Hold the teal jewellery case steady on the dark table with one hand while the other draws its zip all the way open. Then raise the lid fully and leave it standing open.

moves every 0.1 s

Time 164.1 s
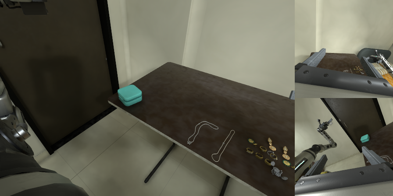C537 R577543307409507540539541582110e602569224 L472500342586507551551497414110e411567312

hold
L500505503499500501500
L501512507499500502500
L502527516497499505500
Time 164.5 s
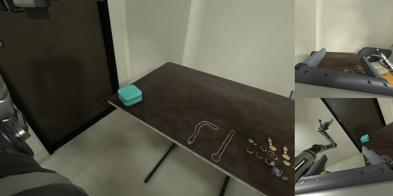C537 R577543307409507540539541582110e602569224 L473502344586509551551497414110e412568312

L504543525495499509500
L503553532493499511500
L502557534493499511500
L501560534493499512500
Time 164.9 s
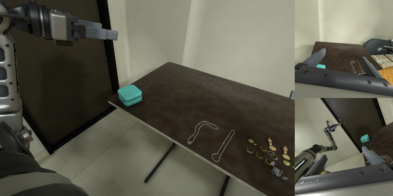C537 R577543307409507540539541582110e602569224 L474526358582527550553497415110e414576306

L501563535492498513500
L499563535492498513500
L498561533492498512500
L497559532492498512500
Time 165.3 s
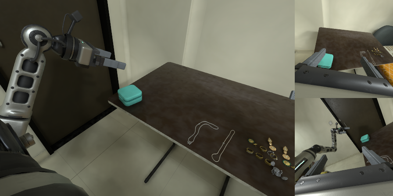C537 R577543307409507540539541582110e602569224 L474553372574548547555497417110e413579301

L496558532493498513500
L494560533493499513500
L493562534492498514500
L492560533492498513500
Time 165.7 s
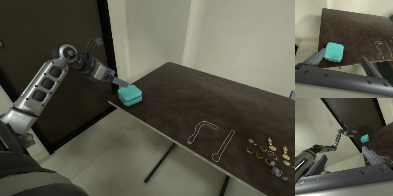C537 R577543307409507540539541582110e602569224 L472580386562567542557499418110e412576304

L493555529493498512500
L496544523495498509500
L499531517497499506500
L501518510499499503500
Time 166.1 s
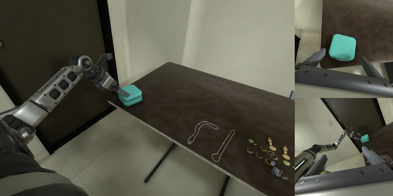C537 R577543307409507540539541582110e602569224 L470596395553576538558500418110e414573310

L501507505
L501502501
hold
hold
hold
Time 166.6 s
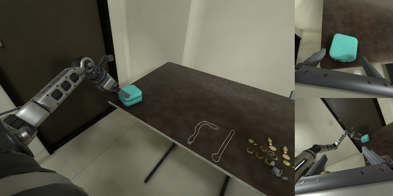C537 R577543307409507540539541582110e602569224 L471598396552576538559501419110e415573310

hold
L504504504e507503504
L509509508e512504507
L514514510499501500500e515505509
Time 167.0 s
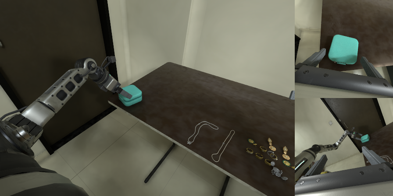C537 R577543307409507540539541582110e602569224 L473601398552577538558500419110e417574311

L515517511
L515519511
L513518510
L508512506
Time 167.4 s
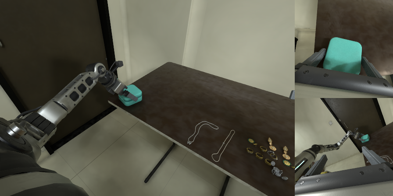C537 R577543307409507540539541582110e602568224 L479609402552577537558500418110e424576315

L504506503
hold
L500501500
L500500500500500500482
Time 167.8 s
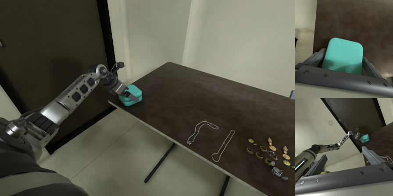C537 R577543307409507540539541582110e602568224 L480609403552577537558500418110e426577316

L500500500
hold
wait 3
L502497498500500500490
L505493496500499500500
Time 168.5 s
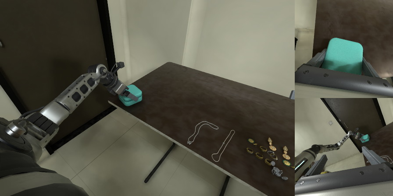C537 R577543307409507540539541582110e602568224 L480609402552577537558500418098e425577315

L510490493500494500500
L516490489500488500500
L523494483500480500500e504514489
R499501501500500500460 L528498478500474500500e513520487
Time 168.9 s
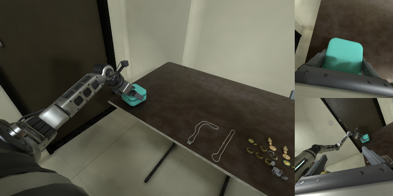C537 R577543307409507540539541582110e602568224 L487606398545577545571500430098e425579313

R496507504501503499460 L530499477500471500500e522523489
R491514507502506497460 L528499479500471500500e529521493
R487521511502509495460 L524499481500473499500e527513499
R484526514503511494460 L522498483501476499500e515498510
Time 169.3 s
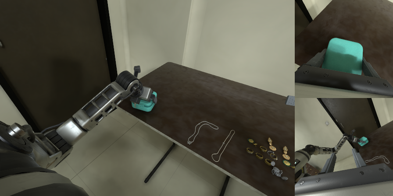C537 R574548310412509547547538580036e601572221 L498606388523577560593500464098e436588310

R482529515503512493477 L522499483500478500500e504478526
R482533516503514492500 L521500483500478500500e504466536
R481537517503515491500 L518501482499477500500e514468534
R480541518503517490500 L519502481499476500500e527477527
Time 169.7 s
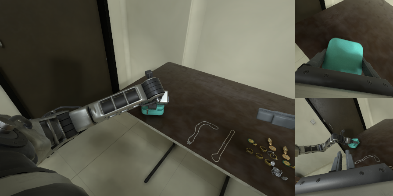C537 R566563317425517564566528570013e597581216 L508606381502577564600501497097e440577322

R479548519504520487500 L523501478500474499500e540485520
R479553518504522485500 L524501477500475499500e545492513
R481553516504521485500 L520503481500481500500e538496506
R485546513503518487500 L515506486500488500500e527499501
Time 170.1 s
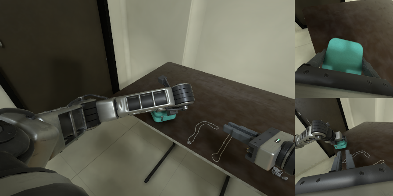C537 R557584325452525584588509547013e589590209 L517606372480576561595500531097e457572328

R490534508502513491500 L509508492e514500500
R495523505501507495500 L505509495e505499501
R498513503500503498500 L503506498e502497502
L501503499e501496502
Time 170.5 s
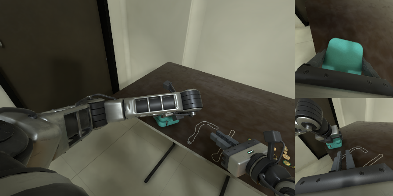C537 R554595328466527590593500536013e581595208 L520609369477576560594500535097e461572328

R501502500
L500502500
hold
L500502500500500500500
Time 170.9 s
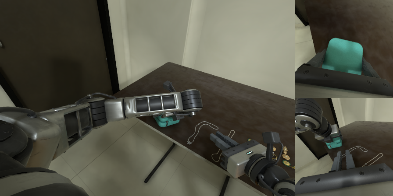C537 R554595328466527590593500536013e581595208 L520609369478577560594500535097e461571329

L500502500500500500512
hold
hold
hold
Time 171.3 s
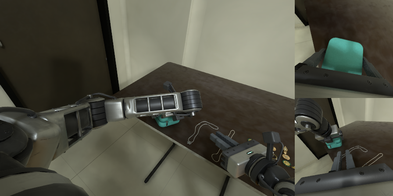C537 R554595328466527590593500535013e581595208 L520610369477577560594500535109e460572328

L501500497
L504497490e503496503
L508494481e506491505
L512490470e512487507
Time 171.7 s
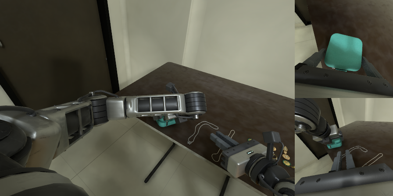C537 R554595328466527590593500535013e581596208 L522608363478577560594500535109e462570329

L513490463e515486507
L509494468e512488505
L503498478e507491503
L497502487e500494503
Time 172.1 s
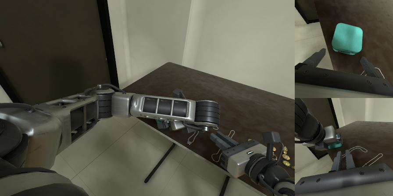C537 R554595328466527590593500536013e581595208 L525606351478576560594500535109e466565332

L493505492500499500460e496497502
L492506495500500500460e495498502
L493506496499500500460e495497502
L495504497499500500460e497496502
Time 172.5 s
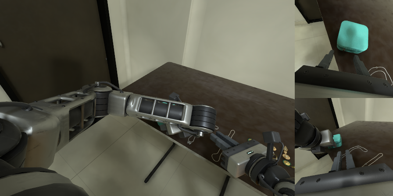C537 R554595327466527590593500535013e581595208 L522608349477577560593500535047e464563333

L498502499500500500460e500495502
L500501499500500500484
L500500500
hold
hold
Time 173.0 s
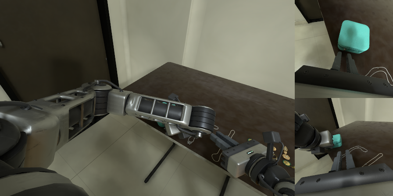C537 R554595328466527590593500535013e581595208 L522608349477577560593500536017e464562333

hold
L499502502
L499505503e499496502
L498507505e499494503
L498506505e498494503
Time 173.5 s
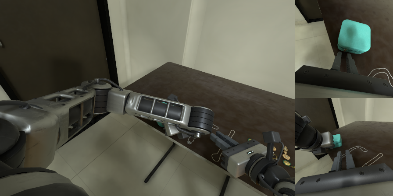C537 R554595328466527590593500535013e581595208 L521610350477577560593500535017e464561334

L497506505500501500500e498495502
L498506505e499495502
L498505503e500495502
L499503502e501494502
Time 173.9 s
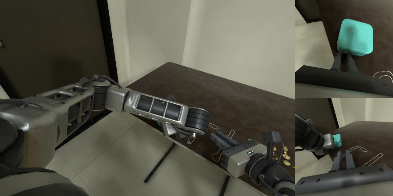C537 R554595327466527590593500535013e581595208 L520613352478577560594500535017e463559335

L500500501
hold
hold
L500500500500500500483
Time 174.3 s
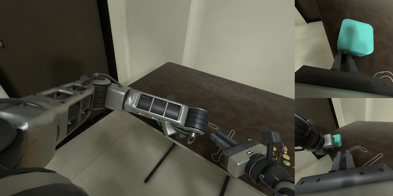C537 R554595328466527590593500536013e581595208 L520613352478577560594500535017e463558335

hold
hold
hold
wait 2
R491501511 L501500499494500498500e496495502
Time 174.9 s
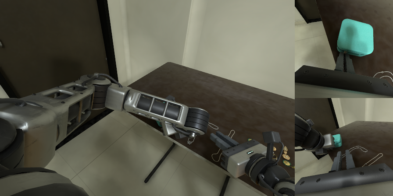C537 R554595328466527590593500535013e581595208 L520613352478577560594500535004e463558335

R482502521501500500500 L501499497486500495500e490487505
R474503529502500500500 L501499497478500492500
R471505532502501501500 L501498496473500490500
R470504535502501501500 L502497496470500488500
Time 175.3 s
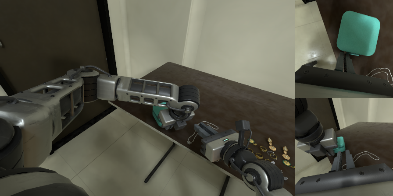C537 R543597341466525591594500535013e573597219 L521612351489595529594500535004e456553337

R471504535502500501500 L502497495469500488500
R474504534502500500500 L502496496470500488500
R478504534 L501496496471500489500
R482503534501500500500 L501496497476500491500
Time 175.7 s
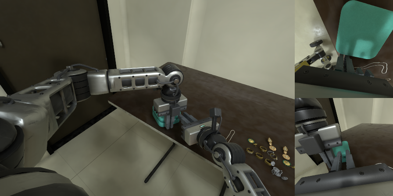C537 R532599356466523591594500535013e563593233 L521610349505599486594500535004e450553336

R486502532501500501500 L501497498482500493500
R490503528 L501498499491500496500
R492504523 L500499499497500499500
R495507514501500500500
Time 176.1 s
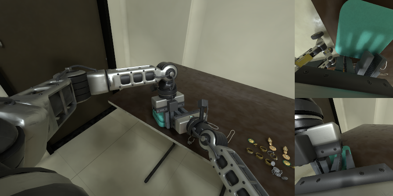C537 R528600367466521591594500535013e560585245 L522610349510596474594500535004e449554336

R499509505 L500500500
R502509501
R502511499
hold
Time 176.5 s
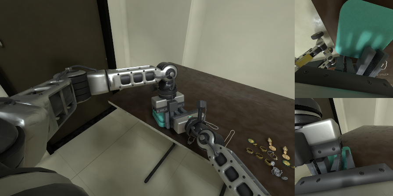C537 R527601368466518592594500535013e562582248 L522610349510596474594500535004e449554336

hold
hold
L497500499
L494500498500502501500
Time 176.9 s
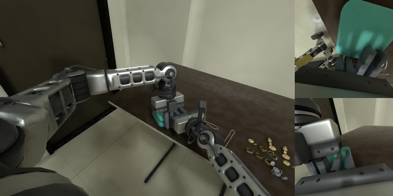C537 R527601368466518592594500535013e562582248 L521610349510596474594500534004e449554336

L491500497500512501500
L488500497500523500500
L488500498499529500500
L488501500499530501500
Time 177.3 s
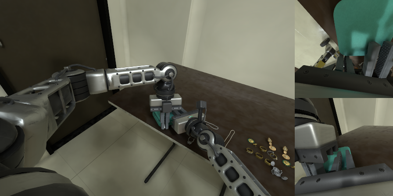C537 R527601368466518592594500535013e562582248 L516610347501596472600500501004e448553336

L489501501500530501500
L489501502500530500500
L489501503500530500500
L490501505500530500500
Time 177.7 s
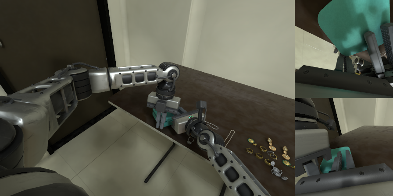C537 R527601368466518592594500535013e562582248 L512610348489596475591500458004e450552337

L490501506500530500500
L491501507500530500500
L492501508500530501500
L492501508500530501500
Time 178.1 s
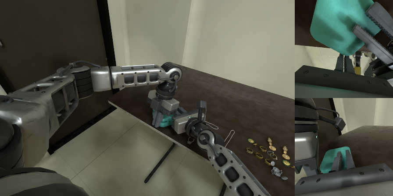C537 R527601368466518592594500535013e562582248 L508610351480596482568500426004e452551337

L493501510500530500500
L494501512500529500500
L494501514500518500500
L494501516500506500500
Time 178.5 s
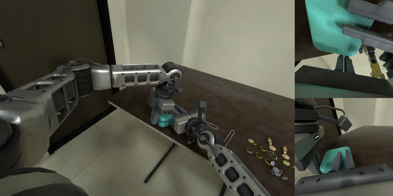C537 R527601368466518592594500535013e562582248 L505610356474596491535500406004e452550338

L493501517
L493501517
L493501518501500497500
L494502518503500493500
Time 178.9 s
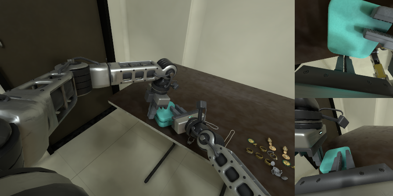C537 R527601368466518592594500535013e562582248 L503610363476597491535500406004e451549338

L494502517504500491500
L495502515504502490500
L496502514503513491500
L497502513502526493500
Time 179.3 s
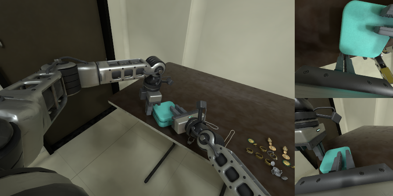C537 R527601368466518592594500535013e562582248 L501610370491600498522500402004e444548337

L499502512501531495500
L500502512500530496500
L502502511500529496500
L503502510499528496500
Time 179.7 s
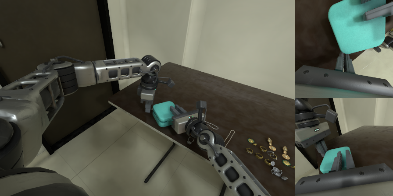C537 R527601368466518592594500535013e562582248 L501611374497600501478500403004e442548337

L503502508499523497500
L502501506500516498500
L502501503500509499500
hold
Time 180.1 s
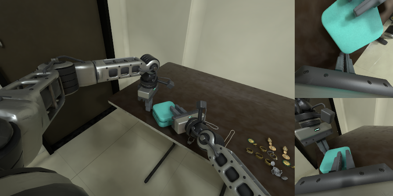C537 R527601368466518592594500535013e562582248 L502611376500600500458500409004e442548337

hold
hold
hold
L500501500500500500512
hold
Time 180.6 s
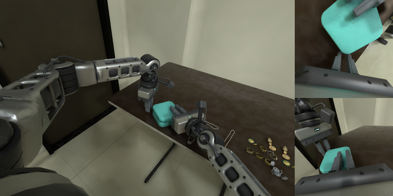C537 R527601368466518592594500535013e562582248 L502611376500600500458500409016e442548337

L500501501
hold
L498500502499499498500
L493499504497499495500
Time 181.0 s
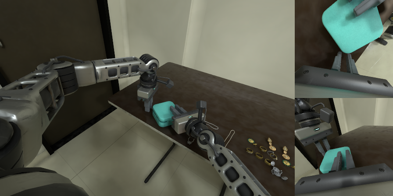C537 R527601368466518592594500535013e562582248 L501610377502600500459500409016e441548337

R501509499 L490498505495490492500
R501506499 L490497505493473490500
R499502498 L491497504490459491500
R497497497 L493497503488452493500e488497497
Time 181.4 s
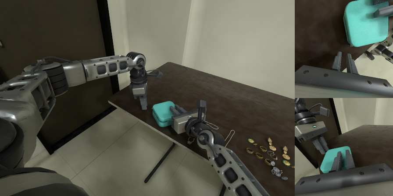C537 R527600368466520592594500535013e561583247 L497609378517598492501492400016e435548335

R492494496 L497498502486450496500
R484494494 L499498501485450498500
R479498492 L499499500484450499500
R476500491 L499499500483450500500
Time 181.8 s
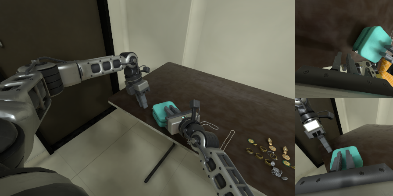C537 R520599365466521592594500535013e554587244 L496609378528595487567471431016e432547334

R479502492 L500499500482451501500
R486505495 L501499500481452501500
R493507497 L502500499480452502500
R497510499 L502500499478452502500
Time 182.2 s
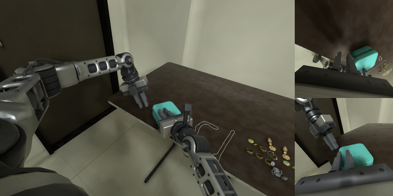C537 R515601363466520592594500535013e548590242 L497608378537591483593463502016e431548333

R500509500 L503500499477453502500
R501510499 L503501499475454503500
R502511499 L505502498473455503500
L507501497471455502500
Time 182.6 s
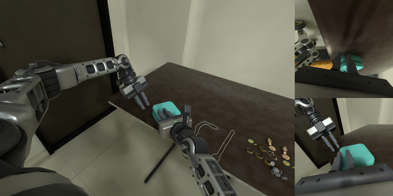C537 R514601363466518592594500535013e549590242 L499608377547585478568481571016e430549333

L507501498473463499500
L507502497480476496500
L506502498488488496500
hold
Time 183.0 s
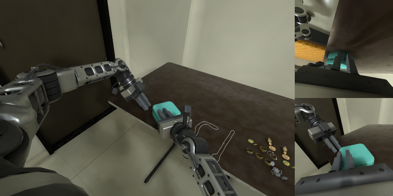C537 R514601363465518592594500535013e549590242 L501609376558577473541500591016e430551332

hold
hold
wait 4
L500502501
hold
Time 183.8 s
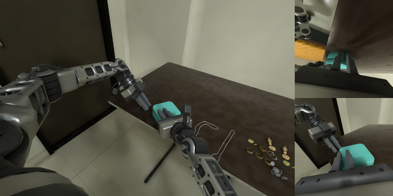C537 R514601363465518592594500535013e549590242 L501609377558577473542500591016e431552332

hold
hold
L502504499
L505507498500499500500
L506510498
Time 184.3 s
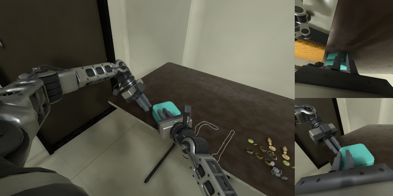C537 R514601363465518592594500535013e549590242 L502610376558577474541500591016e431552332

L506510498
L505508498e503500502
L503505499
hold
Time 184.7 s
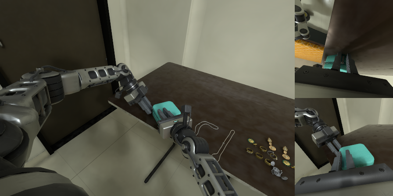C537 R514601363465518592594500535013e549590242 L504613375558577474541500591016e432552333

hold
L500500501499500500483
hold
hold
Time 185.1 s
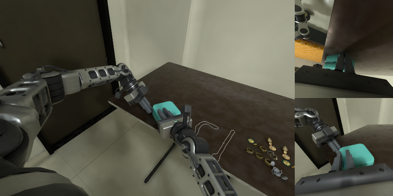C537 R514601363465518592594500535013e549590242 L504613375558577473541500591005e432553333

L501501500
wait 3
L500500501503500505500
L498500501506500512500
L497500501508500519500
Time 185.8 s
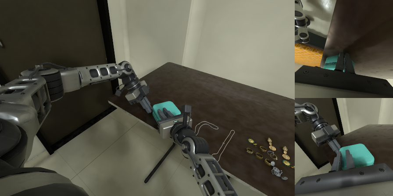C537 R514601363466518592594500535013e549590242 L504613375549585478541500591005e432551333

L496499501510500524500
L496499501511500525500
L497499502510503522500
L500499506508516516500
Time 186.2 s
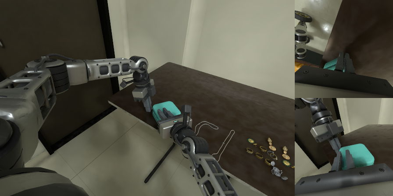C537 R514601363466518592594500535013e549590242 L502612376520598491542499591005e437546336

L504500510507529511500
L506500510506533508500
L506500509506532506500
L508500508507533505500
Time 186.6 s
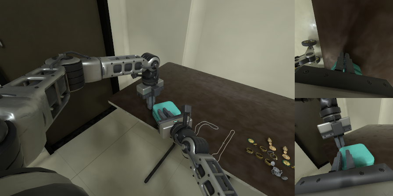C537 R514601363466518592594500535013e549590242 L505611380503600497581500558005e446545338

L509500508508532505500
L512499508510521506500
L514499508512509505500
L516500508508502503500
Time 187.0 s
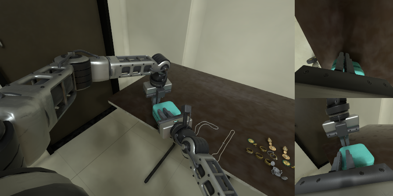C537 R514601363466518592594500535013e549590242 L509611383496599510594500535005e452544339

L516501507503500501500
L517501507
L518501508
L518501508
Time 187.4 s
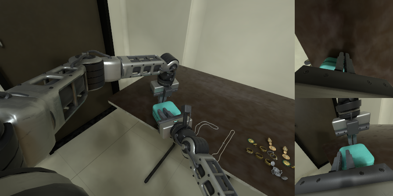C537 R514601363466518592594500535013e549590242 L517610386495599513594501535005e460545339

L516501507500502499500
L515501506500515499500
L514501505500529500500
L513501502500533500500
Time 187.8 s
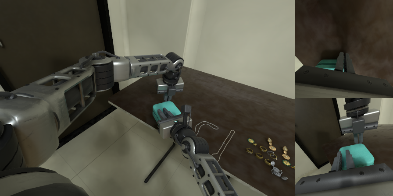C537 R514601363466518592594500535013e549590242 L524610388498599514600500508005e467545339

L511501501500532500500
L511501499500532500500
L511501498500532500500
L510501496500531500500
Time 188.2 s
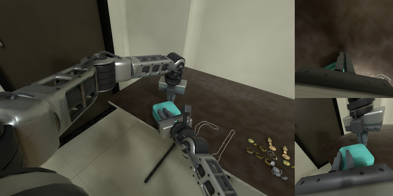C537 R514601363465518592594500535013e549590242 L528610387505599513593500462005e468545338

L509501496500529500500
L505501497499519500500
hold
L500501500
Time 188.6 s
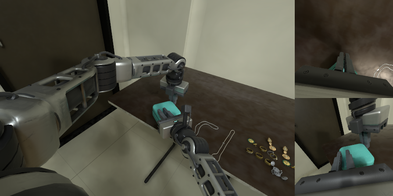C537 R514601363465518592594500535013e549590242 L530610386508599511582500443005e468545338

hold
L500501499500502500500
L503501497500513500500
L506501494500525500500
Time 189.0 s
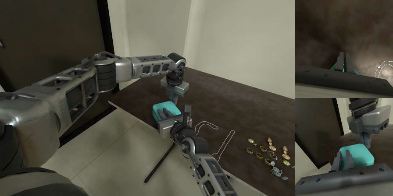C537 R514601363465518592594500535013e549590242 L532611385509599511574500433005e468545338

L507501492500531500500
L506501490500532500500
L506501488500526499500
L506500486501519498500
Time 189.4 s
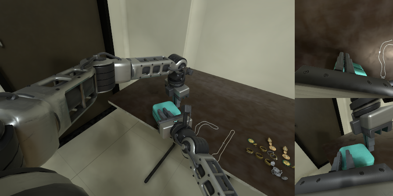C537 R514601363465518592594500535013e549590242 L534611381514599507541501409005e467546338

L506500484501510496500
L506499483501503495500
L507499482501501495500
L507499482502500495500
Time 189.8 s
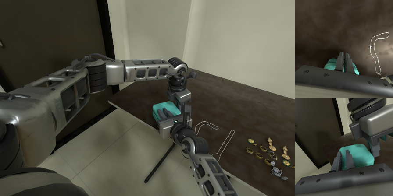C537 R514601363465518592594500535013e549590242 L537610373522597509535500406005e462547339

L507499483501500495500e490498501
L506500484501502497500
L505500485500511498500
L504500486500521499500
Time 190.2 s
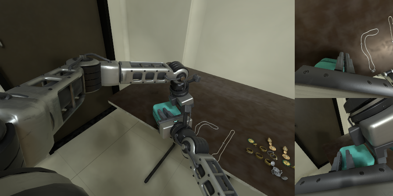C537 R514601363465518592594500535013e549590242 L540610367527596507525500403005e458546339

L503500487499528500500
L502500488499531500500
L501500489499532500500
L498500489500532500500
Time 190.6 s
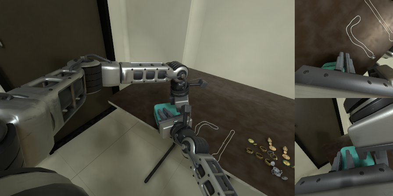C537 R514601363465518592594500535013e549590242 L540610361527596495480500402000e459547339

L497500489500532500500
L495501491500530500500
L497501495500519500500
hold
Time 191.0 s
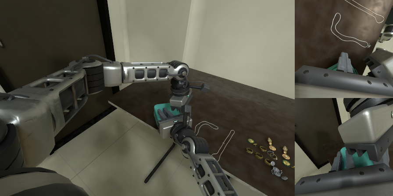C537 R514601363465518592594500535013e549590242 L539610358524596486448501415000e460547339

hold
R500501501500500500500 L500501501500500500500
hold
hold
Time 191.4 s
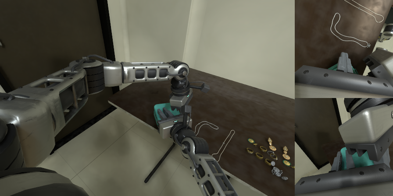C537 R514600363465517592594500535013e549590242 L539610358524596486448501415000e460547338

hold
L500500500
L500500500500500500513
L500500501501497503500
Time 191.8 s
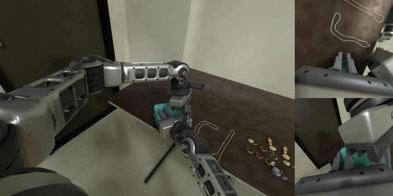C537 R514601363465518592594500535013e549590242 L539610358524596486448501414013e460547338

L500500502501493507512
L500499502502489511500
L500499502504486514500
L500499502504484517500
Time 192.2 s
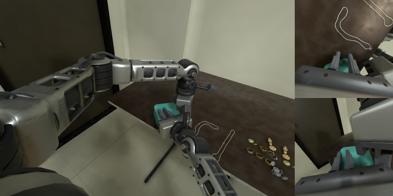C537 R514601363465518592594500535013e549590242 L539609359508599493464497407024e466545338

L500498503504484518500
L499498503504483518500
L499498502504482518500
L500497502504482518500
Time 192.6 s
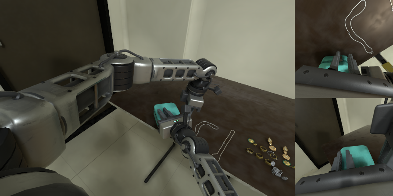C537 R514601363466518592594500535013e549590242 L539608360482598498491496401024e480543336

L500497502504484517500
L499498501503488513500
L500499500502493508500
L500499500501497504500
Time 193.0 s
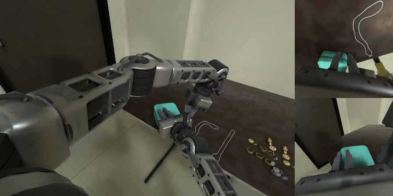C537 R514601363465518592594500535013e549590242 L539607360466594497507500400024e493543330

L500500500501499501500
R500501500
hold
hold
L499502502500498500495
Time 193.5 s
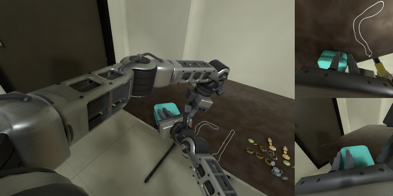C537 R514601363465518592594500535013e549590242 L539607360466594498507500400024e494542330

L498504503500495499500
L496507504500493499500
L495508505500493499500
L496508503500495499500
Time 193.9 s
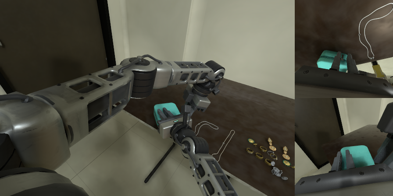C537 R514601363465518592594500535013e549590242 L537610362468594495516500401019e494544330

L497507501
L498505500
L499503500
hold
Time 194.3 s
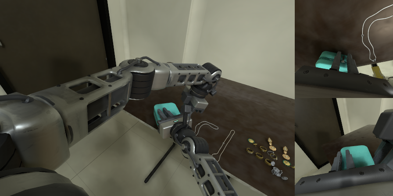C537 R514601363465518592594500535013e549590242 L536612362468595494518500402019e493545330

hold
L500501500500500500481
hold
hold
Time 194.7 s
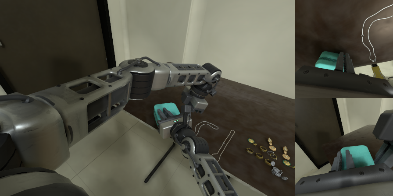C537 R514601363465518592594500535013e549590242 L536612362468595495518500402004e493545330

L500500500
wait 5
L500499500
hold
hold
hold
Re503499501
Re507498502
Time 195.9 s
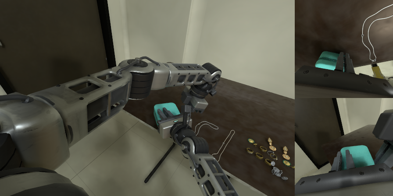C537 R514600363466518592594500535013e550590242 L536612362468595495518500402004e492545330

R500501500500500500510
R500499500e504499501
R500497499e502499500
R502496499499500500500e500501498 L501500501500498499500
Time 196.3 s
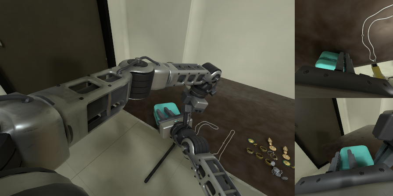C537 R514600363466518592594500535023e552589242 L536612362469595494518500402004e492545330

R503497498499501500500e499503497 L501500502500496497500
R504499496e499504495 L502500503501493495500
R505500495499501499500e499504494 L503499505502491492500
R505500495e499505494 L503499505503489491500
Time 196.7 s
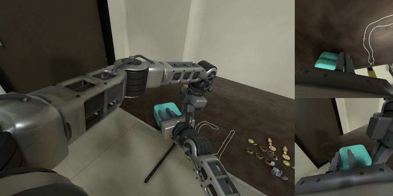C537 R516600361467520592594500534023e551591241 L537612364478597494529500404004e489545332

R505500496499501500500e498505494 L502500506503489491500
R506500496499502500500e498504494 L503500506503489492500
R505500496e499504495 L503499506503489492500
R504500496499501500500e500503496 L502499506504489492500
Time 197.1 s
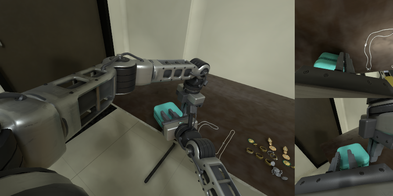C537 R519600359469521593595500532023e551592238 L539611366491600496545500410004e482544335

Re500502497 L501499506504489492500
R501499499 L501499504503491493500
L501499503503494495500
R501503500
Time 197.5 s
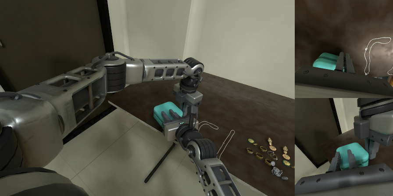C537 R519600359469521593595500532023e551593237 L539611368500600500555500416004e475545337

R500506500e497501499
R500509500
R500511500 L500500500
R501514499
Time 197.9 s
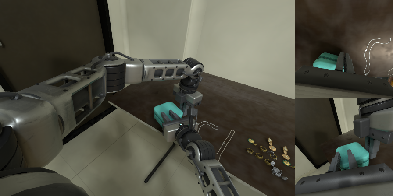C537 R519601360469519593595500532023e550593238 L539611368500600500554500416004e475545337

R501516499
hold
hold
L501499499500504499500
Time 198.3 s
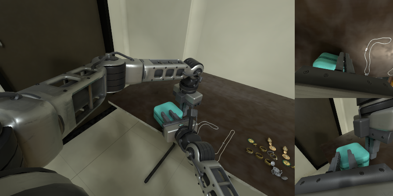C537 R519601360469517593595500532023e551593238 L539611368500600500554500416004e475545337

L502499497501509498500
L503499494501515497500
L504499493501521497500
L503499493501524498500
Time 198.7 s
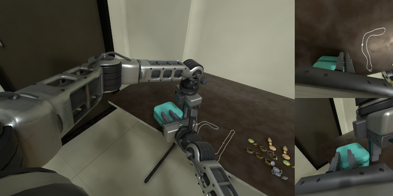C537 R519601360469517593595500532023e551593238 L540611366505600502531500405004e472545338

L503499493500524498500
L502499493500524497500
L501499492500525497500
L500499492499525497500
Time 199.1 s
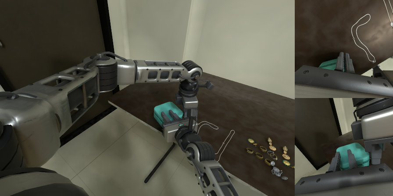C537 R519601360469517593595500532023e551593238 L541611363509600501499501400004e469545338

L500499493499524497500
L498499493499524498500
L498499493499525498500
L497499493499525499500
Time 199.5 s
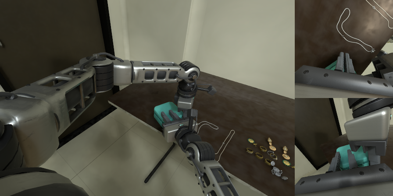C537 R519601360469517593595500532023e551593238 L540611359512599495459500409004e467546338

L496499494499525499500
L495499494499525500500
L495499494499524500500
R501516498 L494500495500525500500
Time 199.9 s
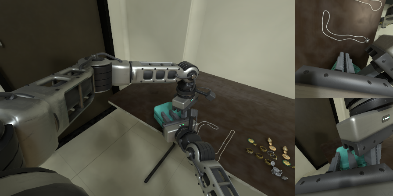C537 R519601360469517593595500532023e551593238 L539611356510599490429500430004e466546338

L493500495500524500500
L492499496500520501500
L491500496500514501500
L492500497500507500500
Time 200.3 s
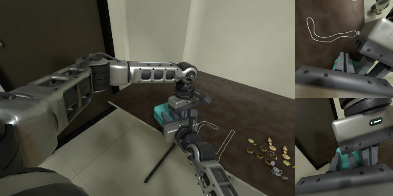C537 R519601360469517593595500532023e551593238 L535611354507599488413500451004e464546339

L494500498
hold
L498500500500500501500
hold
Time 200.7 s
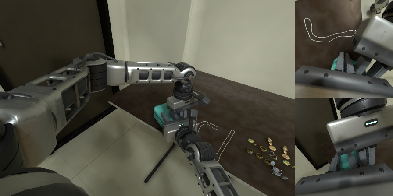C537 R519601360469517594595500532023e551593238 L534611354507599488412501452004e462546339

hold
L499500500500500500510
L500498500500500500509
L500492501
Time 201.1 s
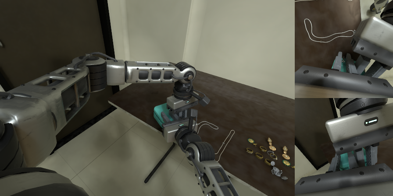C537 R519601360469517593595500532023e551593238 L534610354507599488412501453013e462546339

L500486502
L500477504
R501515499 L498470506499498499487
R501511499 L490470512498494495500
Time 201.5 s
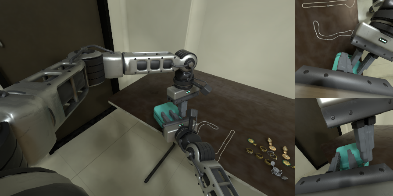C537 R519601360469517593595500532023e551593238 L534601355508599488413501451000e461542340

R501506499495500498540 L479475518496489491500
R501500500495499498540 L467483526492483486500
R502495502494498498540 L459490530488477481500
R504494505491496496540 L454499528484474478500e440505485
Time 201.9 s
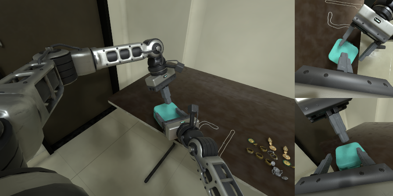C537 R520599360467525591594500534092e551592238 L519592366536591481432512427000e442541338

R505497507487493494533e519480521 L454507523482473477500e446506481
R508502507485492494500e526473525 L458518516479474478500
R509503507485493494500e522472524 L464524510479477479500
R507503504488495495500 L476519505485484485500
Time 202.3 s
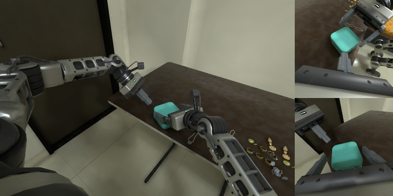C537 R523600363462546580590500543110e559583248 L502600372569568477465503406000e423545330

R504501502493496497500 L487511502492492492500
R502500501497498499500
hold
R500500500 L501500499500500500500
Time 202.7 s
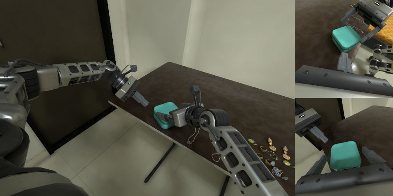C537 R523600363460550577589501546110e561579251 L500601373573564477469500405000e420546328

hold
hold
hold
R499502502
R498504504500501499500e500495504
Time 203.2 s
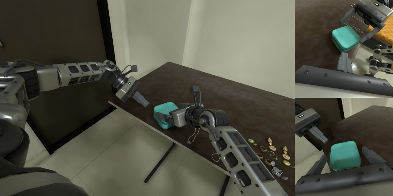C537 R523600364461550577589500545110e560579251 L500601373573564477469500405000e420546328

R496505506e499493506
R496506507500501500500e497493507
R495507508
R496506508500501500500
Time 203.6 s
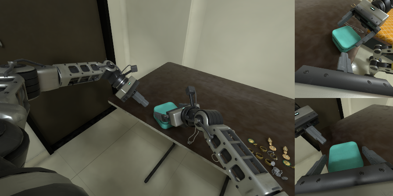C537 R521603367462550577590500544110e559576253 L500602373573564477469500405000e420546328

R497504506
R499503503
hold
hold
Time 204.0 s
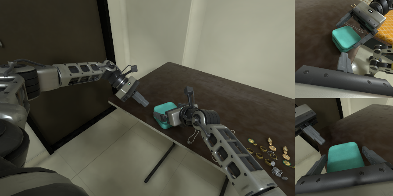C537 R521604368462551578590500544110e557575255 L500602373573564477469500405000e420546328

R499500500500500500485
hold
hold
R500500500
hold
R500500500500500500496
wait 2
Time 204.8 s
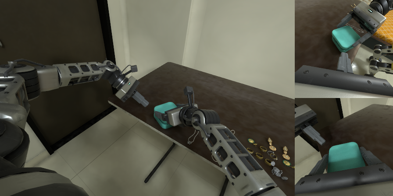C537 R521604368462551578590500544097e557575255 L500602373573564477469500405000e420546328

R500498500504500502509
R500495499508500504500
R501493498512500506500 L505502498
R501491497515500507500 L512504496500501500500
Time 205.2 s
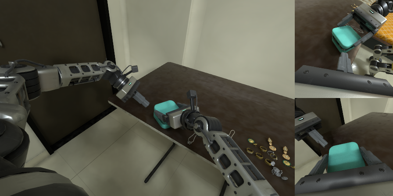C537 R521602368460540582590500544098e558579252 L501602372573564477470500405000e421546328

R501490496516500508500 L518506494
R502491495515500508500 L520507494500502500500
R502492496513500507500 L517506495
R503495497510500505500 L513505496
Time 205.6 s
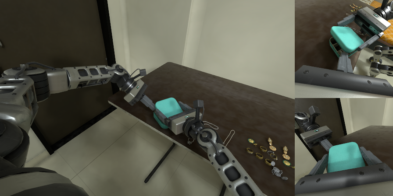C537 R522598366457515589590500544098e560584247 L509605370573564475467500406000e425549330

R501497498506500503500 L508506497
R500498499 L504508498
R501497498 L501507500
R502494496 L500507500
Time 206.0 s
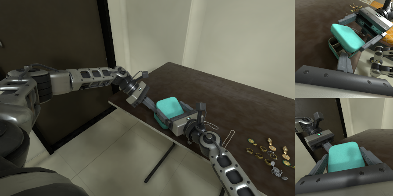C537 R523597365457511590590500543098e558586245 L511606369573564475467500406000e426550331

R504492492500500500509
R505491488
R507492484
R508494483 L500507500
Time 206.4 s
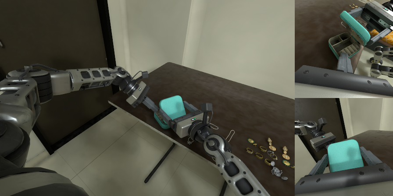C537 R525593360458510590590500543098e566587241 L511606369573563475467500406000e426550331

R508497482499499500500
R509500481
R508504481
R508508482
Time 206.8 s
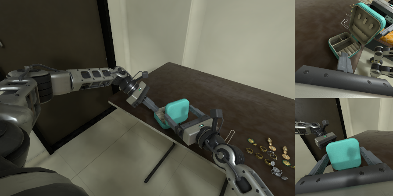C537 R529592352458510590590500543098e569591233 L511606369573563475467500406000e426550331

R508511483
R507514483
R506516486
R505518489
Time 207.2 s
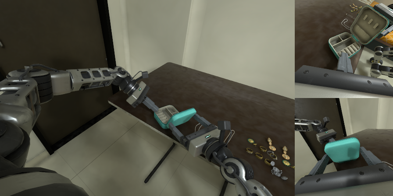C537 R532597345457510590590500543098e573593226 L511606370573563475467501406000e426550331

R503516493e512497495
R501513497
R500509500
R499505501
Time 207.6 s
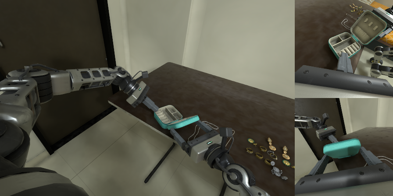C537 R533600343457510590590500543098e577592225 L511606370573563475467501406000e426550331

hold
hold
R498502502499499500512
hold
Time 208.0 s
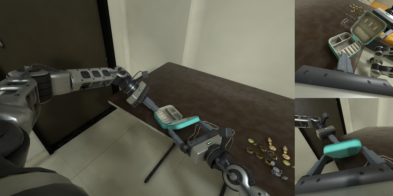C537 R533600343457511589590500544110e577592224 L511606369573563475467500406000e426550331

hold
hold
R501501500
R503498495
R506495488 L500506500
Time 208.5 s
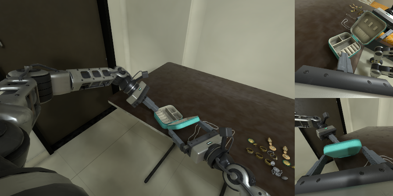C537 R533600342456511589590500544110e578592224 L511606369573563475467500406000e426550331

R511491480 L500502500
R513488473 L498496500500500501540
R513487473 L492485503500500501540
R511488477 L484474506500500501540
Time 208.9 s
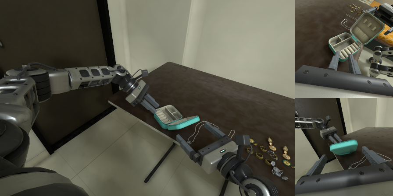C537 R538595332457511589590500544110e580595213 L509603369572564475467500406039e425549330

R507492485 L477470508500500500520
R504496492 L475472508
L480480507
L489489504
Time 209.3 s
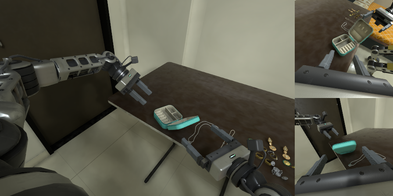C537 R541593327456511589590500544110e582595208 L500592373572564475467500406059e420544328

L496495501
R500500500 L499498500
L500500500
hold
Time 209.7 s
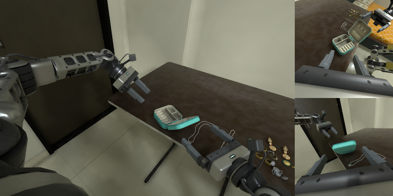C537 R541593327456511589590500544110e582595208 L499591373572564475467500406059e419543328

hold
hold
hold
hold
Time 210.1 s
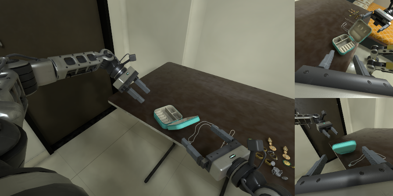C537 R541593327456511589590500544110e582595208 L499591373572564475467500406059e419543328

hold
hold
hold
hold
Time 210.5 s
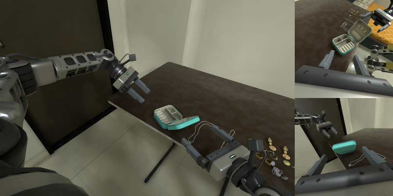C537 R541593327456511589590500544110e582595208 L499591373572564475467500406059e419543328

done
